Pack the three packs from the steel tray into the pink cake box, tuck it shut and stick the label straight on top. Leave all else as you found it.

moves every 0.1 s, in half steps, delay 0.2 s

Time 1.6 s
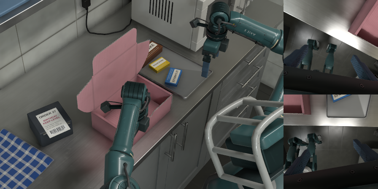C546 R570769547501600500542500591110e637742530 L503780470500600501542499591110e495738396

hold
R500494500 L500494500
R500480500e500480500 L500480500e500482500
R500464500e500464500 L500464500e500464500
R500454500e500456500 L500454500e500456500
R500454500e499456498 L500454500e502456499
R500462500e500460500 L500462500e500460500
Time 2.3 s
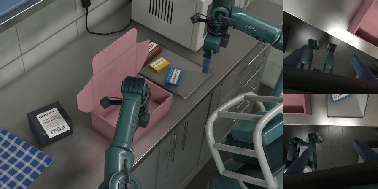C546 R570762547501600500542500591110e637735530 L503773470500600501542499591110e495732396

R500476500e502472504 L500476500e497468499
hold
hold
L500500500
hold
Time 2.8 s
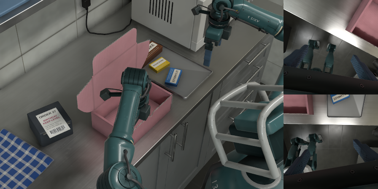C546 R570756547501600499542500591110e637729530 L503767470500600501542499591110e495725396

hold
hold
R501502502500502500500
R503504503498506501500
R506510504497510503500
R508516507495514504500
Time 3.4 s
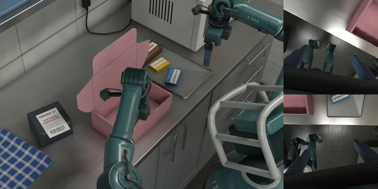C546 R570756547501600499543500590110e637729530 L503767470500600501542499591110e495725396

R509522509493518503500
R509528509491522504500
R508534507491524504500
R503538507489526505500
R497540503486528504500e506544513
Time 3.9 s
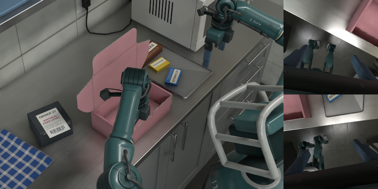C546 R572762549496600493557508582110e640736532 L503767470500600501542499591110e495725396

R491544500486528502500e500548515
R483546497486528502500e492550517
R475546494486528502500e485556520
R466544489486528498500e477552521
R458540484485528496500e469544523
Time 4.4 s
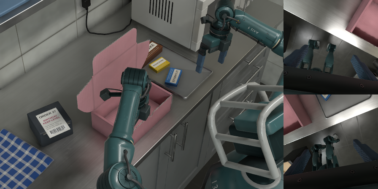C546 R569776549489598481578520559110e640753537 L503767470500600501542499591110e495725396

R453538478487528495500e462542524
R446530474489528494500e454538521
R443524471492526493500e448528521 Le501498502
R440520470493526490500e445518520
R437512467497526488500e440506518 Le499496498
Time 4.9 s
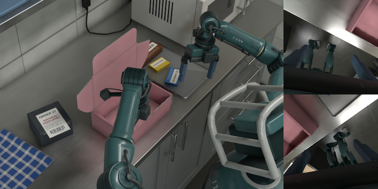C546 R557785543489596474591521537110e631762542 L503767470500600501542499591110e495725396

R441508465501524488500e441496516 Le501498497
R447502469506524489500e446490511 Le502502499
R453498469508522488500e446484507
R456494471510522489500e450476505 Le500498500
R461492476512522492500e457472502
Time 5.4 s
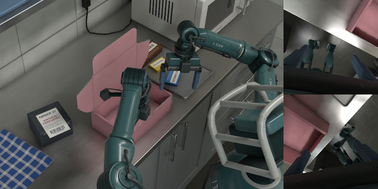C546 R541787534494597477598510514110e615763547 L503767470500600501542499591110e495725395

R467490480513520494500e462470499
R473490484515518493500e466468498
R478488486515518493500e468472497
R482490490512516497500e476472495
R486492493510514498500e485474496
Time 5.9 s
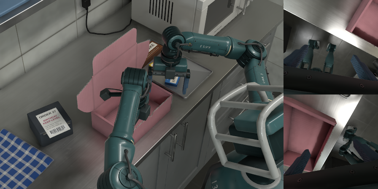C546 R532785529498600491600501496110e603755547 L503767470500600501542499591110e495725395

R489492496510510498500e485480496
R492494497508508499500e488486497
R495496498
hold
R500500500500500500500
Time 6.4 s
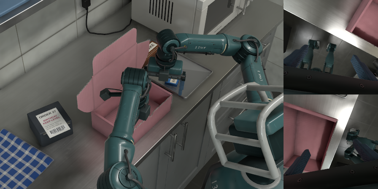C546 R528782527500600500599500485110e598749546 L503767470500600501542499591110e495725395

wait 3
B501496498
B504491495
B506484491
B508479488
B510474485
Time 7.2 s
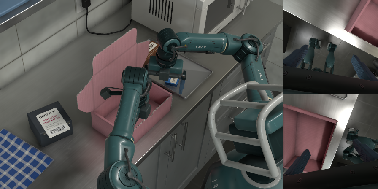C546 R530782530500600500599500484110e600749550 L504767473500600501543499590110e495725401

B512470483
B513467482
B513466481
B513466480
B513466481
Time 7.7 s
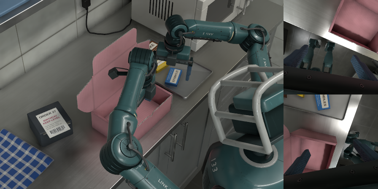C546 R537782549500600500598500478110e608749563 L508767493500600501548499588110e496725420

B512467482
B511470483
B510475485
B508479488
B506484491
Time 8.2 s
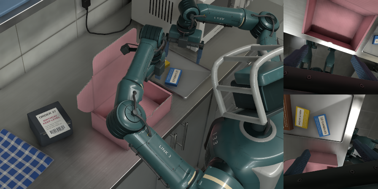C546 R549782572500600500596500471110e620749581 L516767519500600501554500584110e498725446

B504490495
hold
hold
hold
hold
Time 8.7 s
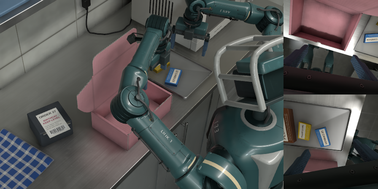C546 R554782581500600500595500468110e626749588 L520767529500600501556500583110e500725457

hold
hold
hold
R496510500500500500462 L494502487500498500500
R489522500 L484504470500496500500
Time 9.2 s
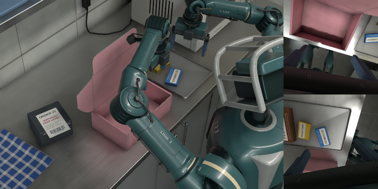C546 R554782581500600500595500469110e626749588 L520767529500600501556499583110e500725456

R485536500500498500500 L470506443500492500500
R480544500 L459510420500490500500
R478548501 L452512403500488500500
R477548502500498500500 L448512394499486498500e460508393
R477548502 L446512390497484499500e469510387
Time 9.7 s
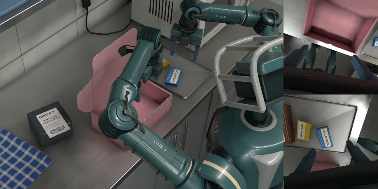C546 R550791581500600500595500469074e624751588 L512769514499600501551499586110e493725445

R478550501 L448512390497484499500e478516387
R483552501 L447512392498486501500
R487552499500498500500 L447512392498486501500
R492556501 L446512390497486499500
R496556500 L445512393499486498500e511534392
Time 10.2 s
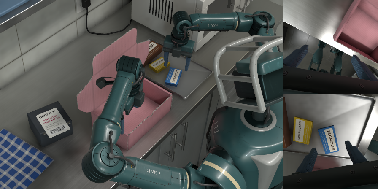C546 R545805581500600500596500470072e620755589 L497772484499600501538499592110e485730414

R498544501 L448510400500486500500
R500530500501500502475 L458508412498488501500
R500518500 L469508437498492501500
R500508500 L481504463498494501500
L490502483
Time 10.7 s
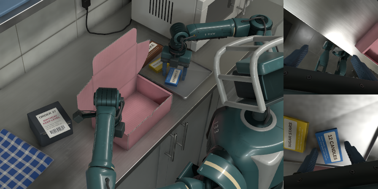C546 R544817581500600500596500471063e619759589 L484775457500600501526499597110e487740386

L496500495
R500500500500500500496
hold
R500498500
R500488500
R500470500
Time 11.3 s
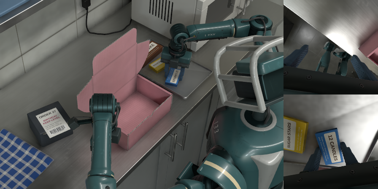C546 R544817581500600500596500471049e619760589 L482776454500600500524500597110e489742382

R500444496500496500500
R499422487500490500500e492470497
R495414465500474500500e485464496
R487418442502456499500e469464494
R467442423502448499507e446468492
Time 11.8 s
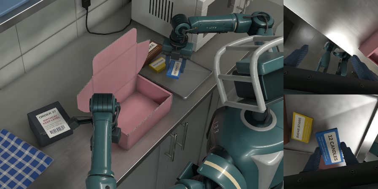C546 R544801577499600500598501481050e618754589 L482776454500600500524500597110e489742382

R446466410499450498506
R434484407499454498500
R428494409498458501500
R427500410498462501500
R427500410500462500500
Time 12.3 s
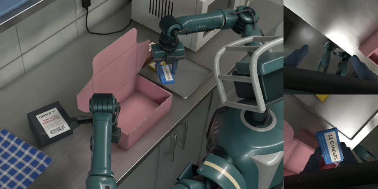C546 R529792554501600500596499526048e596748585 L482776454500600500524500597110e489742382

R427500412501462502500e408488452
R427500412499462503500e414490446
R427500412498462501500e415494438
R427500412500462500500
R433500419501464502500
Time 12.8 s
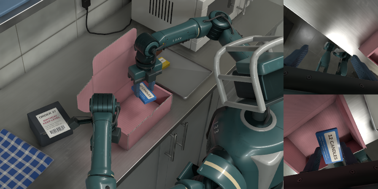C546 R509792529501600500580500559048e571745570 L482776454499600500524500597110e489742382

R443500431499470503500
R459500453498480501500
R474500472500488500500
R488500488501494502500
hold
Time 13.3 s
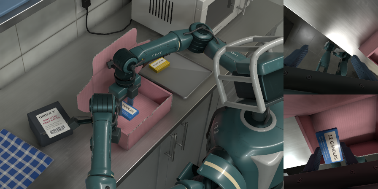C546 R495792513501600500564500577048e557746556 L482776454500600500524500597110e489742382

hold
R495508504
R488522508
R484544509
R487564510
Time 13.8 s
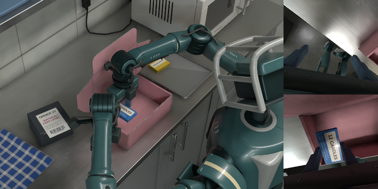C546 R494793513500600500563500578048e556746555 L482776454500600500524500597110e489742382

R492576506
R496574502
R500560500
R500546500
R500532500
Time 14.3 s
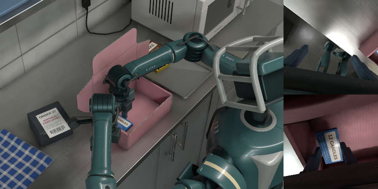C546 R491811515500600500563500578048e555755555 L482776454500600500524500597110e489742382

R500522500
R500512500
hold
hold
R498500501
hold
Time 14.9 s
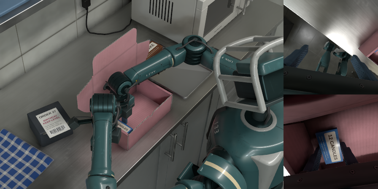C546 R491817515500600500563500578048e554759555 L482776454499600500524500597110e489742382

hold
hold
R500500500500500500510
R500500500500500500508
hold
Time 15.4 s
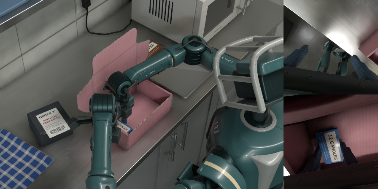C546 R491817515500600500563500578049e554759555 L482776454500600500524500597110e489742382

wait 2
R502492499
R502478499
R500446500
R501414502
R509398511500502500500
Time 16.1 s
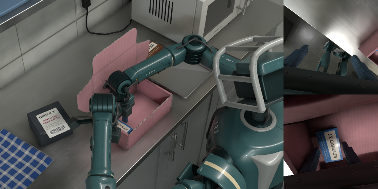C546 R491815514500600500563500578056e555758555 L482776454500600500524500597110e489742382

R521396523500506500516
R545428550499512498500
R570470578499520498500
R582494595500524500500
R583500596500524500500
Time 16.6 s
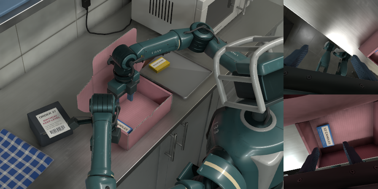C546 R499790523500600500568500573070e564746564 L482776454500600500524500597110e489742382

R585502596500524500500
R585502596499524498500e601504560
R583502596501524497500
R583500596501526497500
R585500596500526500500
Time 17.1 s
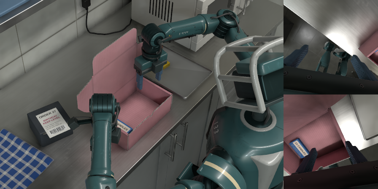C546 R520790546499600500582501558072e586747580 L482776454500600500524500597110e489743382

R582500595500524500500
R580502595501524497500
R577502597501526497500e591514507
R557506602500536500500e571506501
R526508607500550500500e535506500
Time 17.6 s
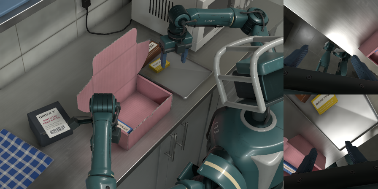C546 R543790573500600500593500536072e614752588 L482776454500600500524500597110e489743382

R482514596499558498500
R442518581499560498500
R412520564502560499500
R397520553502560499500
R395520545500558500500
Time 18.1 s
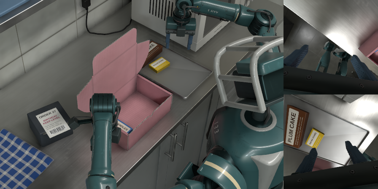C546 R543793601500600499599500485072e612753588 L482776454499600500524500597110e489742382

R402520540501552502500
R424514530503540501500
R451510518503524501500
R475504507503512501500
R490502502
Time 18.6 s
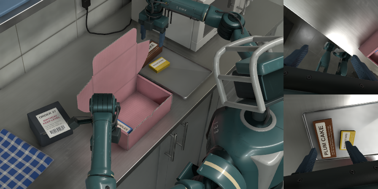C546 R519798613501600499581499442072e586753581 L482776454499600500524500597110e489742382

hold
hold
hold
hold
R503508501
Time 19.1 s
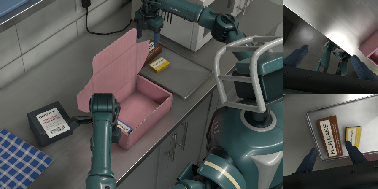C546 R517798613500600500579500439072e584753581 L482776454500600500524500597110e489742382

R503520503
R507538506
R510552508
R508556507
R503554503
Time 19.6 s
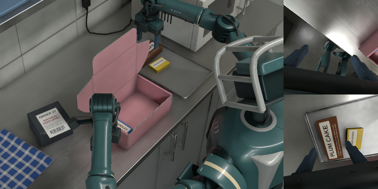C546 R518803614500600500579500439072e586755582 L482776454500600500524500597110e489742382

R500540500
R500526500500500500482
R500514500
R500508500
hold
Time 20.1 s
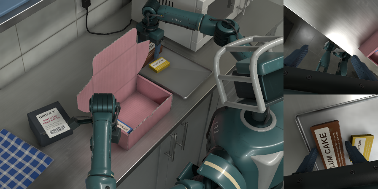C546 R519815615500600500579500439066e587761583 L482776454500600500524500597110e489742382

R500502500500500500496
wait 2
R500488500
R502470499500498500500
R508438494500494500500
R524420485500488500500
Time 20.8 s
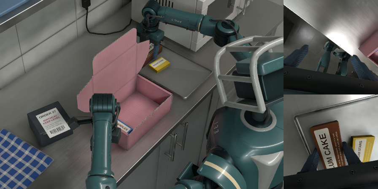C546 R520815615501600500579500439056e587761583 L482776454500600500524500597110e489743382

R553430472501476502500e573466522
R580452459500462500500
R596464450497454499500
R600468444497450499500
R590470431500446500500
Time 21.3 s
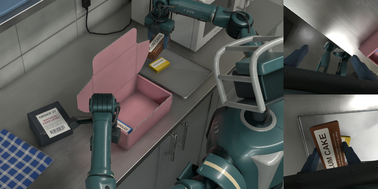C546 R530799609500600501589501455056e602754587 L482776454500600500524500597110e489742382

R573470419500442500500
R536476405499442498500
R492482394499444498500e484486498
R454490393499452498500e445482499
R431496402499460498500e417484496
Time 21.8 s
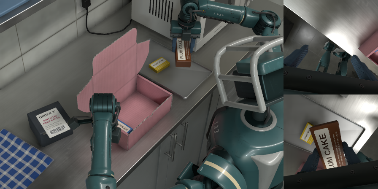C546 R551791589499600501600501505056e624754589 L482776454500600500524500597110e489742382

R422500406497464499500e406484490
R420498406498464501500e404480482
R420498406498466501500
R420498406500466500500
R420500406500466500500
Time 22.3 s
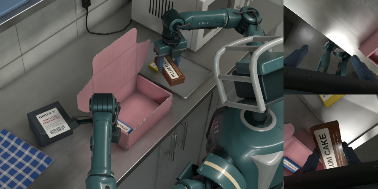C546 R533790562500600500590500544056e603749586 L482776454500600500524500597110e489742382

R421500408501466502500
R426500415499468503500
R434498422498472501500
R452498443500478500500
R470500463501486502500
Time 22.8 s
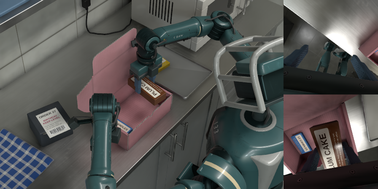C546 R512790536500600500571500570056e575747574 L482776454499600500524500597110e489742382

R486500484
hold
R498498501
hold
hold
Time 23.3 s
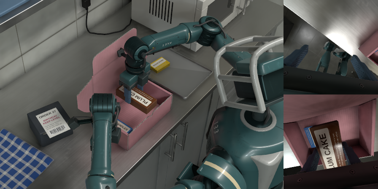C546 R504790527500600500563500578056e567747567 L482776454500600500524500597110e489742382

R497506503499498498500
R494518507
R491542509500500500500
R489562509e498526505
R493574508e498530505
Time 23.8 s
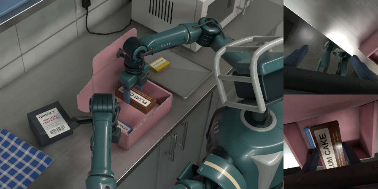C546 R503792528501600500562500578056e566748567 L482776454500600500524500597110e489742382

R497574503e498534505
R500562500e500528504
R500546500
R500532500
R500524500
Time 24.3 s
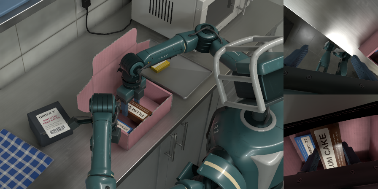C546 R502811529500600500562500578056e566756568 L482776454500600500524500597110e489743382

R500512500
hold
R500502500
hold
R500500500
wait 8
R500500500500500500510
R500500500500500500509
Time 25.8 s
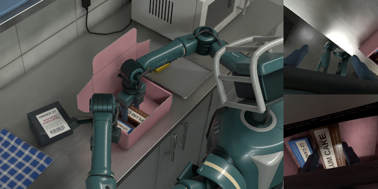C546 R501816529500600500562500578056e566759568 L482776454500600500524500597110e489743382

hold
hold
R500494500
R500480500
R500454500
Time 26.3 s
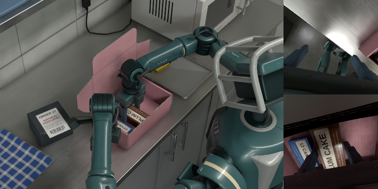C546 R502816529500600500562500578065e566759568 L482776454500600500524500597110e489743382

R500422500
R509402505500502500500
R523396516500510500500
R545418537497520499507
R572462562496534500500
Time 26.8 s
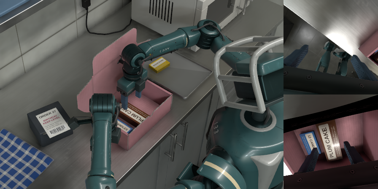C546 R503797530500600500564500577065e567751568 L482776454500600500524500597110e489743382

R591498580496544500500
R598510585496546500500e611510562
R597510584495546498500e617508550
R597510584495548498500
R597512584495548498500
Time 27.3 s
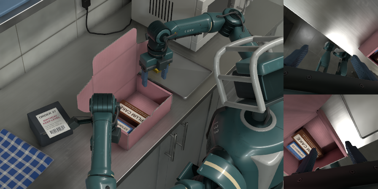C546 R525790549499600497587503550072e589748582 L482776454500600500524500597110e489743382

R597510584495546498500
R593510585497548499500
R588512588497552499500
R565514587495554498500
R528516582493558499500
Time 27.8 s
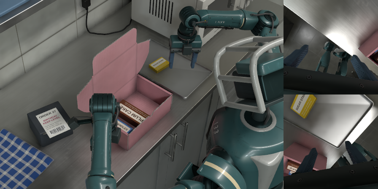C546 R551793572497600493600504505072e622754589 L482776454500600500524500597110e489743382

R482518572495560498500e492500501
R435520560495560498500e446488507
R404520550496558500500
R395520539496552500500
R408516529496542502500
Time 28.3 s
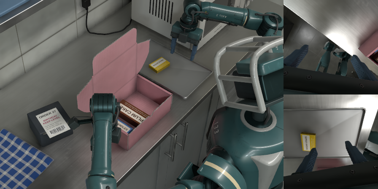C546 R548798592493599490587501451072e628756589 L482776454499600500524500597110e489743382

R436510518498528501500
R463506510500514500500
R482502504501506502500
hold
R499500498
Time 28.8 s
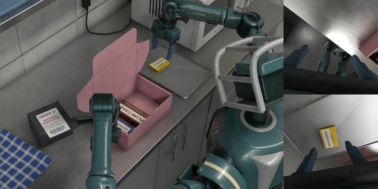C546 R531801599490599490569499427072e609756588 L482776454500600500524500597110e489743382

hold
hold
R500508500
R500518500
R500534500
R497546499
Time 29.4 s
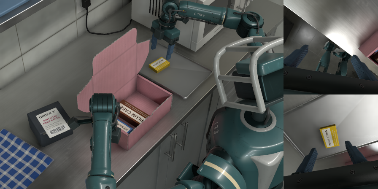C546 R530802598490599490569500427072e609756589 L482776454500600500524500597110e489743382

R497550499
R500548500
R500536500
R500522500500500500474
R500512500
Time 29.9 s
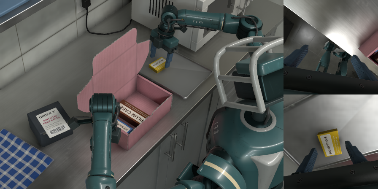C546 R530814598490599490569500427072e610760589 L482776454500600500524500597110e489743382

R500506500
R500502500
hold
hold
R500486500500500500496
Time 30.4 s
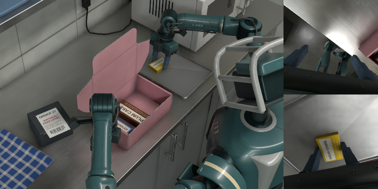C546 R530817598490599490569500427049e610762589 L482776454500600500524500597110e489743382

R502466499
R512436497502494499500
R531416495502486499500
R567420487503474501500e555468501
R593436478504460500500
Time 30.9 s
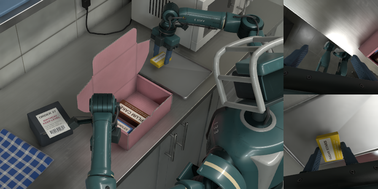C546 R533804598490599491572500431048e612758589 L482776454500600500524500597110e489743382

R588450462504448500500
R565460449504440498500
R524470437505436498500
R487482427505436498500
R456492417506436499500
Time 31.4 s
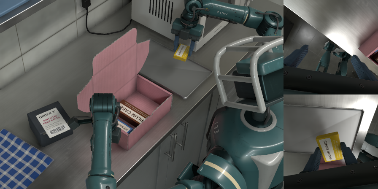C546 R551791586494599492596503474048e627754588 L482776454500600500524500597110e489743382

R438498412504436500500
R431500410504438500500e412482494
R427500412506438499500e404480486
R427498410507438501500e401482479
R427500410505438502500e402486472
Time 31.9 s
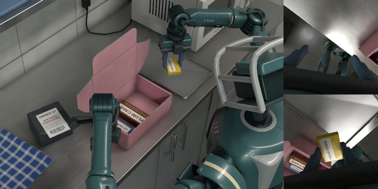C546 R537790565499600495596502528048e611751588 L482776454500600500524500597110e489743382

R430500418503442501500e408490467
R438500427503448501500e418492465
R456500447503462501500
R474500468503478501500
R487500486501490502500
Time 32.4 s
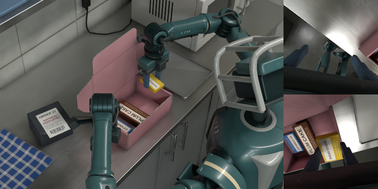C546 R519790543501600499567500574048e585747580 L482776454499600500524500597110e489742382

hold
hold
hold
R495510504
R491526509
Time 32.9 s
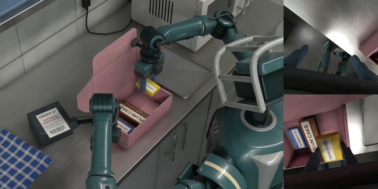C546 R516790540500600500562500578048e581747578 L482776454500600500524500597110e489742382

R489552509
R489574509500498500500
R494580505
R496574502
R500560500
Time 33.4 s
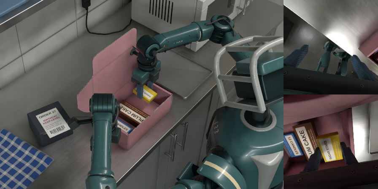C546 R514805542500600500561500579048e580755578 L482776454500600500524500597110e489742382

R500544500
R500534500
R500526500
R500514500
hold
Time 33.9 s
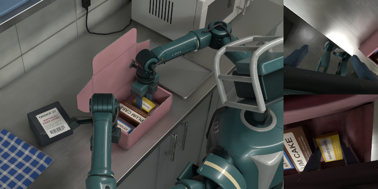C546 R514816542500600500561500579049e579760579 L482776454500600500524500597110e489742382

hold
R500500500
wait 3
R500500500500500500510
R500500500500500500508
hold
hold
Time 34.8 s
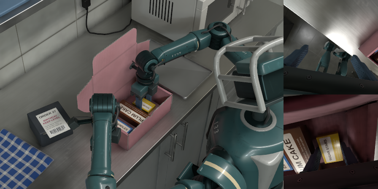C546 R514817542500600500561500579054e579761579 L482776454500600500524500597110e489742382

hold
R500490500
R500478500
R500454500
R501428502
R503406501500502500500
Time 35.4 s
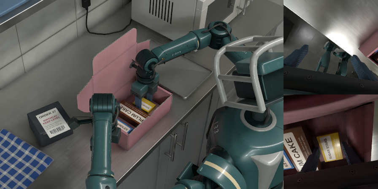C546 R514815542500600500561500579056e579760579 L482776454500600500524500597110e489742382

R507392501500506500474
R525402506500522500500
R543418513500542500500
R553436520499552498500
R557448518499554498500e550466513
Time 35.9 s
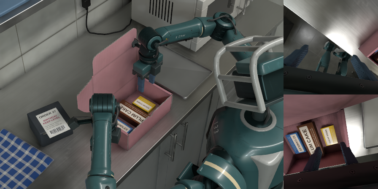C546 R516790543500600500568500574044e581749578 L482776454500600500524500597110e489742382

R557452518500556500500e560454510
R557452518500556500500e561456508
R552456518499552498500e551470506
R545464517499544498500
R532474512499532498500
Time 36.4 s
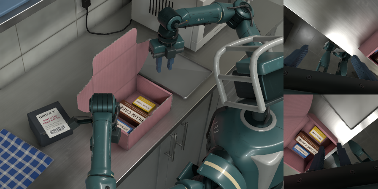C546 R531775548499600500595501530030e596738582 L482775454500600500524500597110e489742382

R520482506500520500500
R510492502500510500500
hold
R500500500
hold
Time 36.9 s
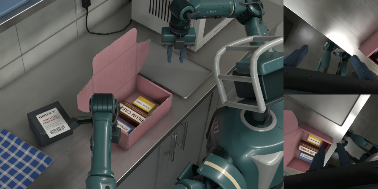C546 R539768551500600500600500503030e604735583 L482776454500600500524500597110e489742382

hold
B496504497
B488512492
B479520486
B473525482
B473525482
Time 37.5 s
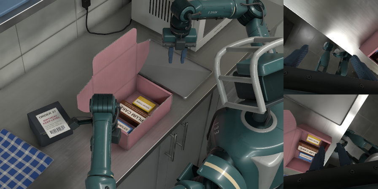C546 R541768549500600499600500502030e606735580 L483776453500600500526500597110e488742380

B478521485
B486513491
hold
hold
hold
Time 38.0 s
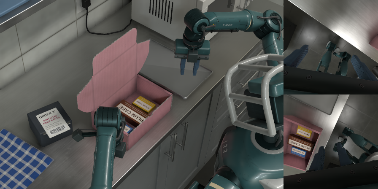C546 R550768534500600500600500497030e616735562 L486776441500600500531500595110e488742369

hold
hold
hold
hold
R495496509498504501500 L493498510501494497460
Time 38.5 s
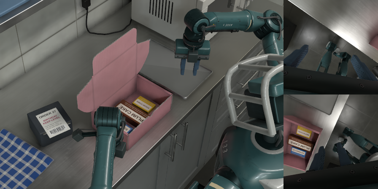C546 R550768535500600500600500497030e616735562 L486776442500600500531500595110e488742370

R489492520495508502500 L483494521503486492460
R481488535491512504500 L467490539504474485460
R474482549488518503500 L455484555505464478460
R466478561485522505500 L445482569507458473460
R461474568483526506500 L440480575509454472460
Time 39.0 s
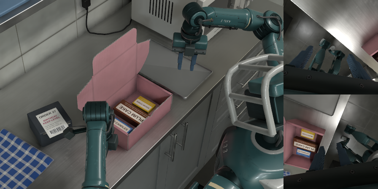C546 R546765542497600494599502487030e616736563 L479773450511599504512495599079e485741377

R457474574481528506500 L437478579509450472460e488488571
R454474573482528508500 L437478579509450472500e492488574
R452478570482528508500 L441478579509450472500
R449482562484528507500 L447482581509450472500
R446490555483526506500 L455486584509452472500
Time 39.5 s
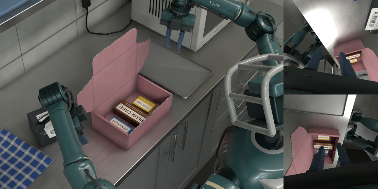C546 R534758562487597477592503461030e608737561 L463767471532592522465490593034e482739397

R444496545485524507500 L465490584509452472500
R443504534487522506500 L479494580508454474500
R444506527489518505500 L488496571507458477500
R455506518491514504500 L493498552506470484500
R472506511495510502500 L496500530505482491500
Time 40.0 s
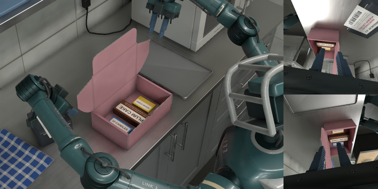C546 R519757574477592468581500442030e590736554 L455765493540580545427498568030e482742416

R487502506 L500498515505492496500
R495500502 L500498504502498499500
hold
R500500500
L500500500500500500500
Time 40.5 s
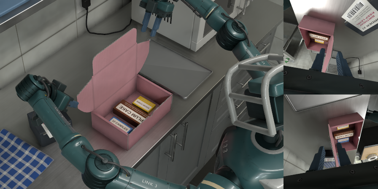C546 R515758575474591467579500438030e583736550 L454765497540577551421500562030e482743417

hold
R499500498500500500495 L500502500500500500494
R498508496 L504508505
R496516495500502500496 L508516512
R494524492 L513528523500502500500
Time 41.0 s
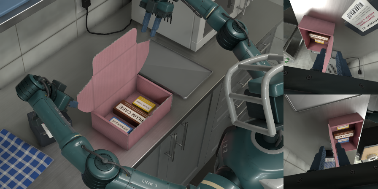C546 R515758575474591467579500438026e584736550 L454765497540577551421500562024e482743417

R492530488 L517538532
R491534489 L518542531
R491530489500500500495 L519538527500500500495
R493526490 L515530519
R495520494500500500495 L511520515500500500495
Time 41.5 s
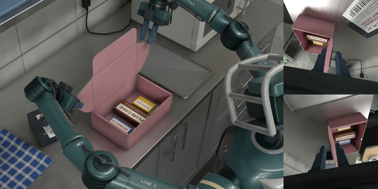C546 R513766572474591467578500438020e588741555 L458774504540577550422500562024e482747419

R496510495 L506512508
R499502498498500501495 L501504502500500500495
hold
R500500500500500500497 L500498500500500500497
hold
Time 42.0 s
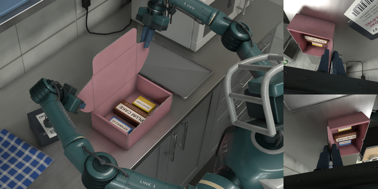C546 R512769571474590466578500438008e590743556 L460778507540577550422500563010e482749419

R500500500500500500497 L500500500500500500497
hold
hold
R502500499500506500504 L503500497500494500500
R505500496500514500500 L506500495499486498500
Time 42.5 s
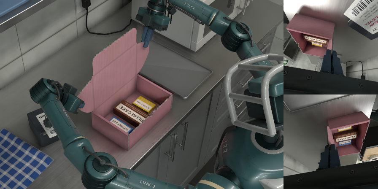C546 R512769571474591467578500438002e590743556 L460778507540577550422500562002e482749419

R507500492500526500500e544496520 L511500491499476498504e494486448
R508500490500536500500 L517502488499466498500
R510500489500542500500 L523502487499458498500
R509500487500544500500 L524502489499456498500
R508500488500546500500 L525502493497456499500
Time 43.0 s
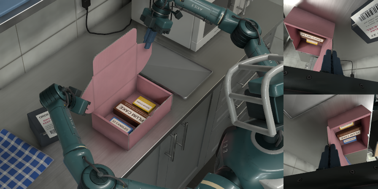C546 R514770569467591473562500422002e598743560 L463778505528576558410499544002e480746408

R505500487500546500500 L524502496497456499500
R504500485499544498500 L525502497497456499500
R504500485499544498500 L526502499498456496500
R503500483499546498500 L527502501498458496500
R502500484499546498500 L526502504497458499500e523446507
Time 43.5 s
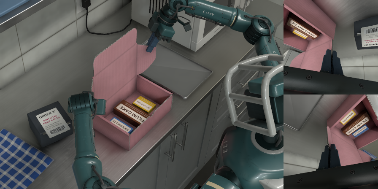C546 R516770565458591492520500402002e611741563 L469777504498576565400499497003e483737394

R500500485500544500500 L525504506497456499500e527440521
R499500483500544500500 L523504507497456497500e527444530
R497500484497544499500 L524504509497456497500
R495500485497544499500 L522504510497456499500
R496500482500544500500 L523506512500456500500
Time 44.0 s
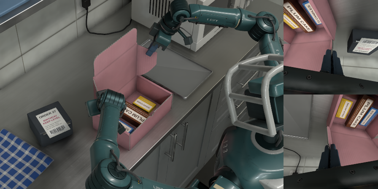C546 R516770560459591510477500403002e612736562 L476777505472576558410500457003e490722399

R498502481501544502500e486474484 L523506512501456502500
R500504480502542504500 L523510512505458506500
R505508476501540506500 L523514507511462510500
R512512473503532512500 L525522502516468517500e515494548
R519518474507522515504 L524528496521478521500e503508545
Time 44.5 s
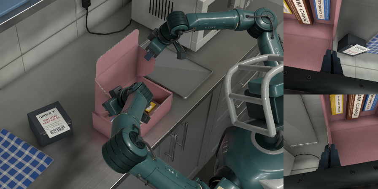C546 R516770556463589526443501418002e609731559 L481778508449571547432499427003e498713410

R524524476507510516500 L522532490523490527500
R528528479509500516500 L518536487525498531500
R527530481512496512500 L516538486523504531500
R524530485514494511504 L512538488519506529500
R517524490510494508500 L508532490514506520504
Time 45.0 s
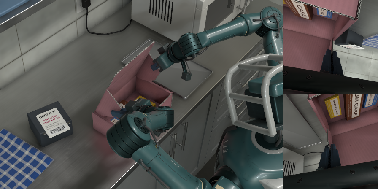C546 R522776549453579539434498425003e614730560 L487784505427543554441501419003e500714422

R510516493506496504500 L506522495508504512500e498520525
L504514498503502503500e501508513
hold
hold
hold
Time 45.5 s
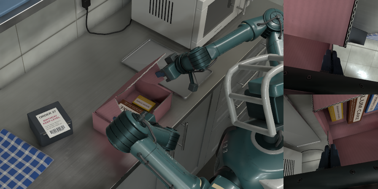C546 R525781547447573543437500422002e619733562 L488789504424525560438500421003e499720430

hold
hold
R500500500499500498520
hold
L503506501499502498500
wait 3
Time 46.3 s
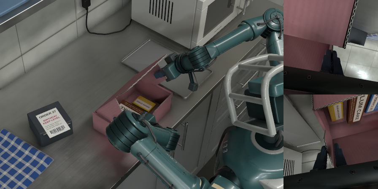C546 R525781547447574542437500422022e619733562 L488790504424525560438500422003e499720431

R504496498
R510486493
R521470488500498500500
R534452487501494497500
R539440509502484490500e553486496
R535434539503472483500
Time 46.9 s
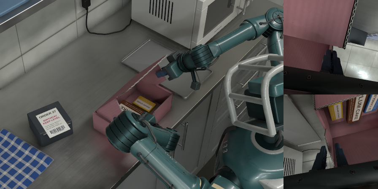C546 R528777545447574542438500422022e621732561 L488790504424525560438500422003e499720431

R517434552505460478500
R487436545507450473500
R461440531508446470500
R446446518508444470500
R442456507508444470540
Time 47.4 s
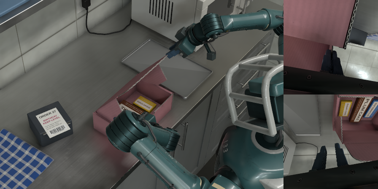C546 R533759554449581529464511407022e631730561 L488790504424525560438500422003e499720431

R440468494508446470540
R441482476507446471540
R444496457507446471536
R445504446509446472500
R445510441509446472500
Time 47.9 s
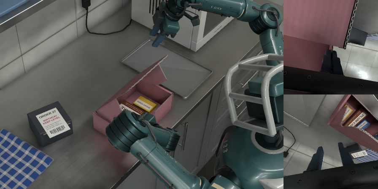C546 R518749554465593511520519404042e607724555 L488790504424525560438500422003e499720431

R446510443507448473500
R450510448506452475500
R461508458504460480500
R474506472505474487500
R485502487503486492500
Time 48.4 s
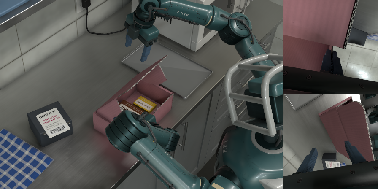C546 R503751538487599505568512428069e580723538 L488790504424525560438500422003e499720431

hold
hold
hold
hold
R505500496
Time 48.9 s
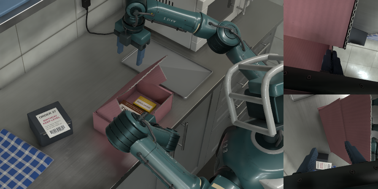C546 R499751534494600505578508438069e572724531 L488790504424525560438500422003e499720431

R511502491
R521504484
R530506478
R533512476e537490529
R533518476
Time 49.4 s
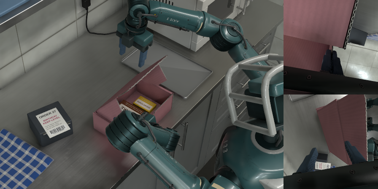C546 R502752532494600506578508438069e576724534 L488790504424525560438500422003e499720431

R531526477
R528532479
R521540484
R513546490
R504552498
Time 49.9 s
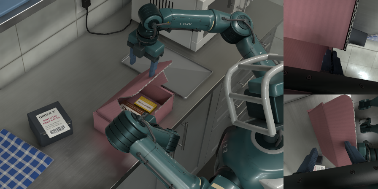C546 R510757526493600506577509437069e584723542 L489790503425526561437500422003e498721431

R495552504500498500471
R489550509
R488544512500500500461
R486532513
R490526511
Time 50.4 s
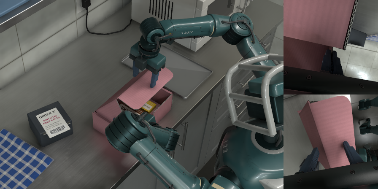C546 R512769525494600505578508438058e585727546 L488790504424527560438500422003e498720430

R494522507
hold
R499520503498502496494
hold
R500520500498500496500
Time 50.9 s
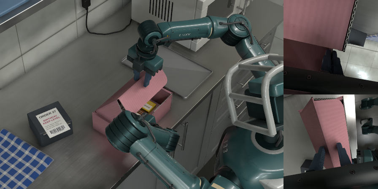C546 R510771527492600505578509438031e584729546 L488791503424526560438500421003e498721431

R500520500499500498490
R498518501499500498490
R498516501499500498490
R497512503502500499490
R497508503503500501497
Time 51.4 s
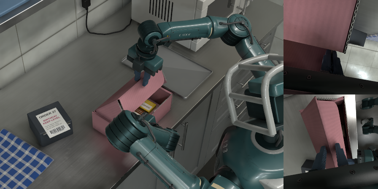C546 R509771527492600506578510438023e584729546 L488791504424526560438500421003e498721431

hold
R498508501
hold
R498508501500500500500
hold
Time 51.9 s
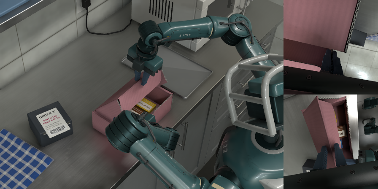C546 R509771527491599507578512438019e585728546 L488790504424526560438500421003e498720431

hold
L500498500502500499513
hold
hold
hold
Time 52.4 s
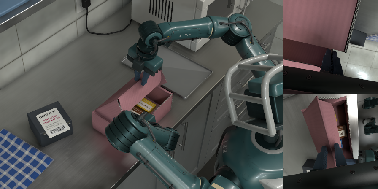C546 R509771527490599507578512438019e585728546 L488790504424527559438500421003e498720431

L505504496
L515502489
L525498478
R497504503501500502500 L536496462498502501500
R497504503503500503500 L522492451495504504500e506480480
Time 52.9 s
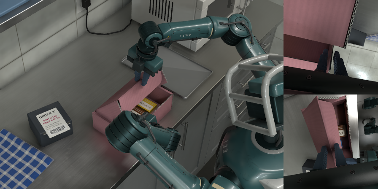C546 R509772527491599507578512438019e585729546 L490790503424526560438501421016e498720431

L487488442489508509500e497474444
R499508503503500503500 L458490442479510512514e477486410
R502512499505500506500 L448494453468514517500e471498397
R508520494510502513500 L447498476460516523500e478508411
R515530489518502520500 L452504495456518524500e479516435
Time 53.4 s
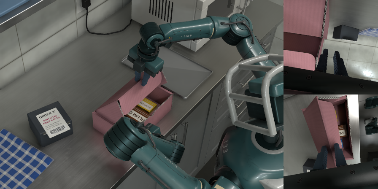C546 R509772527488599510577516439019e587728547 L489787488426528562433486427024e495716413

R517536488520500526500 L453506504454516525500e481520454
R518540487521500528500 L454506505454516525500e484520464
R518544487524500529500 L453506508454518525500e485522467
R516546491524500529500 L452508506454520525500e483526468
R515542489515500518514e504496500 L454512505456524524500e483532466
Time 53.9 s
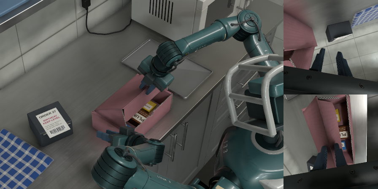C546 R513779524469592524572540443019e594727551 L476788486428536559432447449030e491720401

R516532486499500498500 L453514504459528525500e483534462
R516522486485500482526 L452516502461532524500e485540461
R516516486478500470500 L452518502462534522500e486542460
R517508488474500468525 L452522502463536521500e490538463
R516504486475500469500 L452522502463538521500e492532468
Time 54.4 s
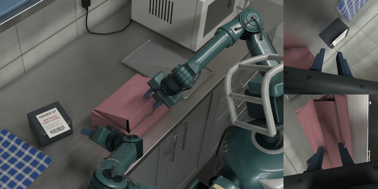C546 R518788520461587531568549446042e595727552 L463791487432544559441419492030e487729391

R513502490480498474512 L456520500465536520500e494526476
R509500491485498481500 L461518500469532518500e496516486
R506502495491500489500 L469516499475526513500e498508496
L479512498483516510500e498504501
L488506499492508506500e499502503
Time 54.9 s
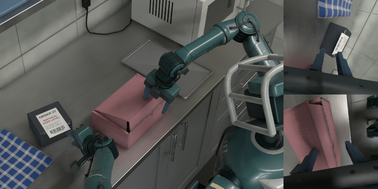C546 R522789517485598512577520439072e593730552 L450797488443553563462415537030e485737384

R500500500 L496502500496504502500
hold
hold
hold
R502508499 L493498510e496506506
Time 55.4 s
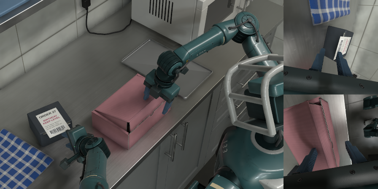C546 R522789517486598511577518439072e592731552 L447798487446556563469417547030e485737384

R504518498 L486498517e493510514
R505528496 L477498526e492510521
R505534496 L472496535e491512528
R503532497 L475496531e492512526
R502526499 L481496522500500500493e494510516
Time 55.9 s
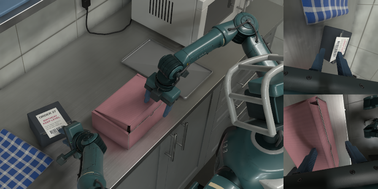C546 R523793516486598511577518439072e592732553 L444797492446556563469417547030e483738387

R502522499 L490496511e496508506
R500520500 L495494504e498506501
R500518500 L498496501500500500493e499504498
R500514500 L498498501
L496500502501500502494
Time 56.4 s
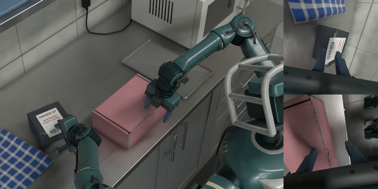C546 R524800516486598511577518439072e591735554 L440796496446556563469417547016e482741391

L496502502
L498502501500500500497
hold
L500500500500500500497
hold
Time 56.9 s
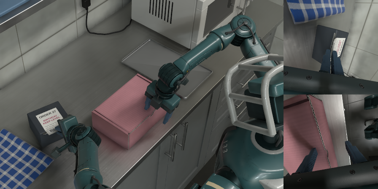C546 R524801516486598511577518439072e591735554 L440796496446556563469417547004e482741391

hold
hold
hold
hold
R500492500 L502498499e500500500
R501476502499500498493 L500484500e501498497
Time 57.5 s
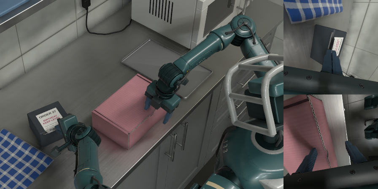C546 R524801516486598511577518439072e591735554 L440795496445554564471416546000e482742391

R502450510 L497462503e504488498
R509436525499500498500 L495448509
R519448553497500497493 L491442515
R527468580496500495500 L489442518
R533478593495500494493 L486438522
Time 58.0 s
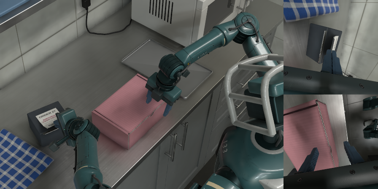C546 R525790520487599510577516439060e597732555 L439786498446556563469417547000e483738391

R534480594495500494500 L488436523
R534482594498500495496 L506438524500498500500e513466523
R533482593498500495500 L529444526500494500500e516462526
R532482586498500495500 L561466527500490500500e517466528
R527484575498500495500 L586492529500488500500e516470535
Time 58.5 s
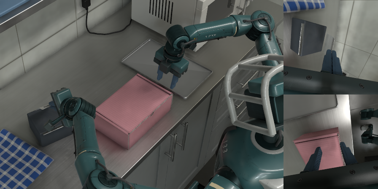C546 R533784543492599506578510438047e609735561 L437771503446556563469417547000e485731396

R519488553498500496500 L595504530498486501500e518470545
R510494531499500498500 L595506532498486501500e519470553
R505498515 L597506531500486500500e524472557
L596506529500486500500e529474564
L596506529500486500500e533476568
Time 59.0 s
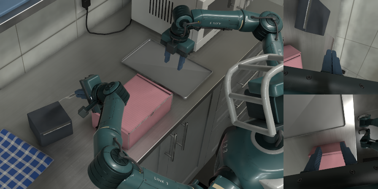C546 R539781560496600503578505438047e616737563 L460767511439556556464417543000e490723407

L597506531500486500500e539476572
L597508531500488500500e545480576
L595506532500488500500
L587504529500488500500
L579504524500488500500
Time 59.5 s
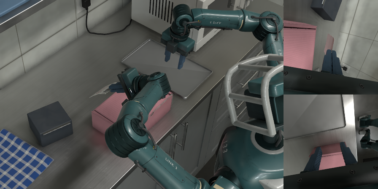C546 R540781561496600503578505438047e616737563 L487769520432556548459417538000e500716426

L557504518500492500500
L534502511500496500500
L515502504
hold
hold
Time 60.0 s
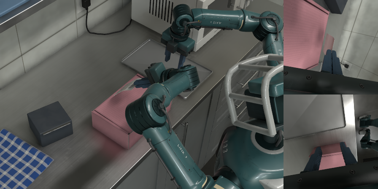C546 R540781561496600503578505438047e616737563 L506770526428556542455417534000e511714440

hold
L498512501
L498524501500502500500
L499536503
L500546500500504500500
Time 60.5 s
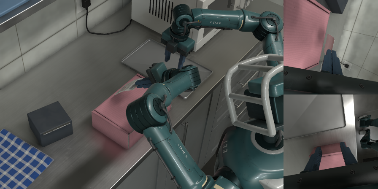C546 R540781561496600503578505438047e616737563 L506771526428556542455417534000e511715441

L508548494
L516546486
L519546483e507508516
L518546485
L513538490
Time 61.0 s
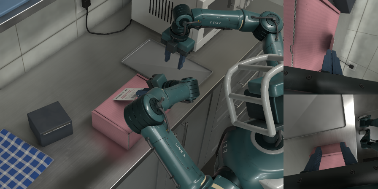C546 R540781561496600503578505438047e616737563 L508783525429556543456417535000e510719444

L506528495500500500513
L503516497
hold
hold
L502498499
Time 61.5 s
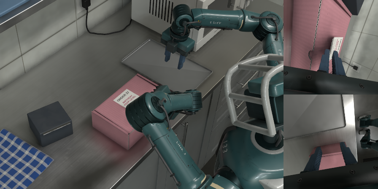C546 R540781561496600503578505438047e616737563 L511792522429555544456417535013e511722448

L508492494
L515486489
L521476479
R499500498 L523468468
R491502491 L499462450
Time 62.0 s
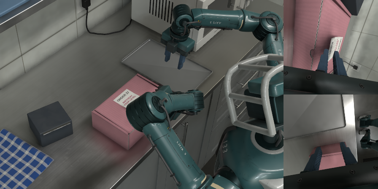C546 R540781561496600503578505438047e616737563 L512791521429555544456417535013e511720447

R478506481499500498500 L473460435500500500517
R459512463e457490488 L454468427
R442518449 L444476424
R431522439 L437482423e462488401
R426524433497500499500 L433484425e466496395
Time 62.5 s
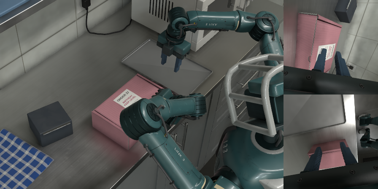C546 R535782556497600503578504438047e611736562 L510781506429555544457417535027e506713432

R425524431 L431486426e468506390
R425524431 L431488426e472516385
R429522435500500500500 L439488433
R440520444 L449488444
R456514461 L463492462
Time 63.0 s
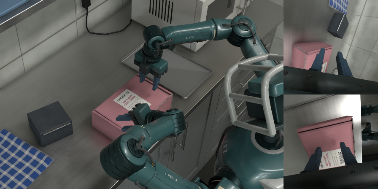C546 R513789536498600502578503438047e585737551 L489776483429555544457417535030e495715396

R473510475 L479496477
R489504490498500501500 L491498489
R497500497
R500500500
L501500502499500498500
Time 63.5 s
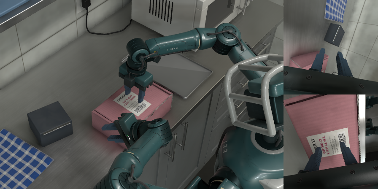C546 R504792528498600502578503438047e578738546 L482775475429555544457417535030e494719386

hold
hold
R492506506499500498500
R483514512
R476524515499500498500
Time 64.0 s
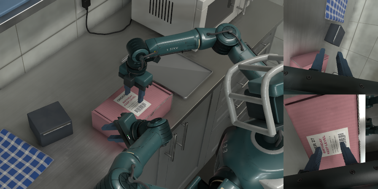C546 R504792528498600501578503438047e578738546 L482775476429556543456417535030e494719386

R476528515499500498500
R484528509
R493524503
R498514501502500504500
R500512500504500505500 L498500501
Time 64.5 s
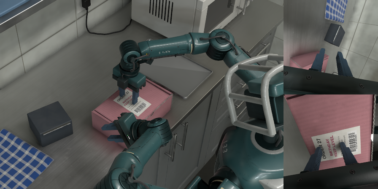C546 R499798532499600501578501438046e573743544 L482775476429556543456417535030e494719386

R502502499
R505492496
R515492489497500499500
R523496483497500497500
R517510488497500497500
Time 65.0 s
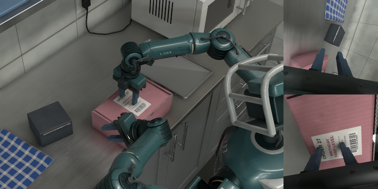C546 R499798531497600503578504438047e574742544 L482775476429556543456417535030e494719386

R506518495
R502514499501500502500
R502510499504498505500
R502502499
R505492496499500498500
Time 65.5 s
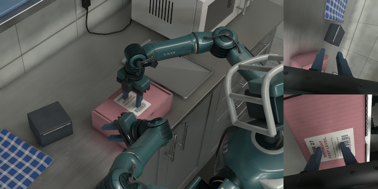C546 R503798529497600501578503438047e577742546 L482774476429556543456417535030e494719386

R515492489498500495500
R523498483498500496500e511488504
R516510486497500497500
R506518495
R502516499501500502500
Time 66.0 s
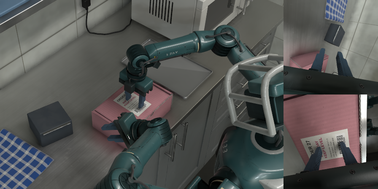C546 R506798526499600501579502438047e578740547 L482774476429556543456417535030e494719386

R500512500504500505500
R500502500503500503500
R500488500
R503462501
R506436499
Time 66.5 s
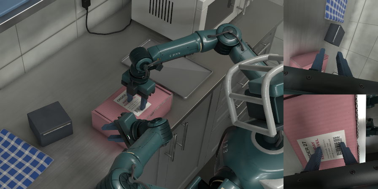C546 R506798526497600503579504438047e579740548 L482774476429556543456417535030e494719386

R515424495
R525420491
R533426490
R533436490
R525454491
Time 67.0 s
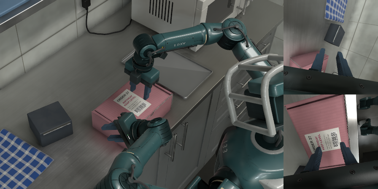C546 R509782525496600503578505438047e583732547 L482774476429556543456417535030e494719386

R515474493500500500500
R505488498
hold
R500500500
hold
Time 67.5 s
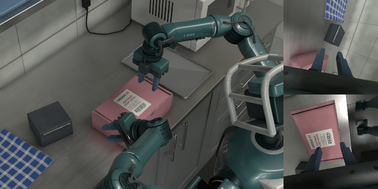C546 R515771523496600503578505438047e587727547 L482774476429556543456417535030e494719386

hold
hold
hold
hold
hold
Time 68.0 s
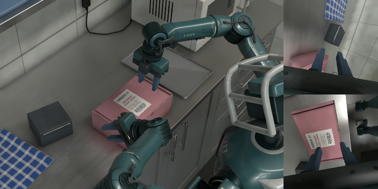C546 R515771523496600503578505438047e587727547 L482774476429556543456417535030e494719386

hold
hold
hold
hold
hold
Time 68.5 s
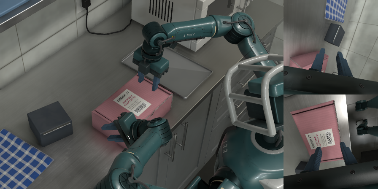C546 R515771523496600503578505438047e587727547 L482774476429556543456417535030e494719386

done
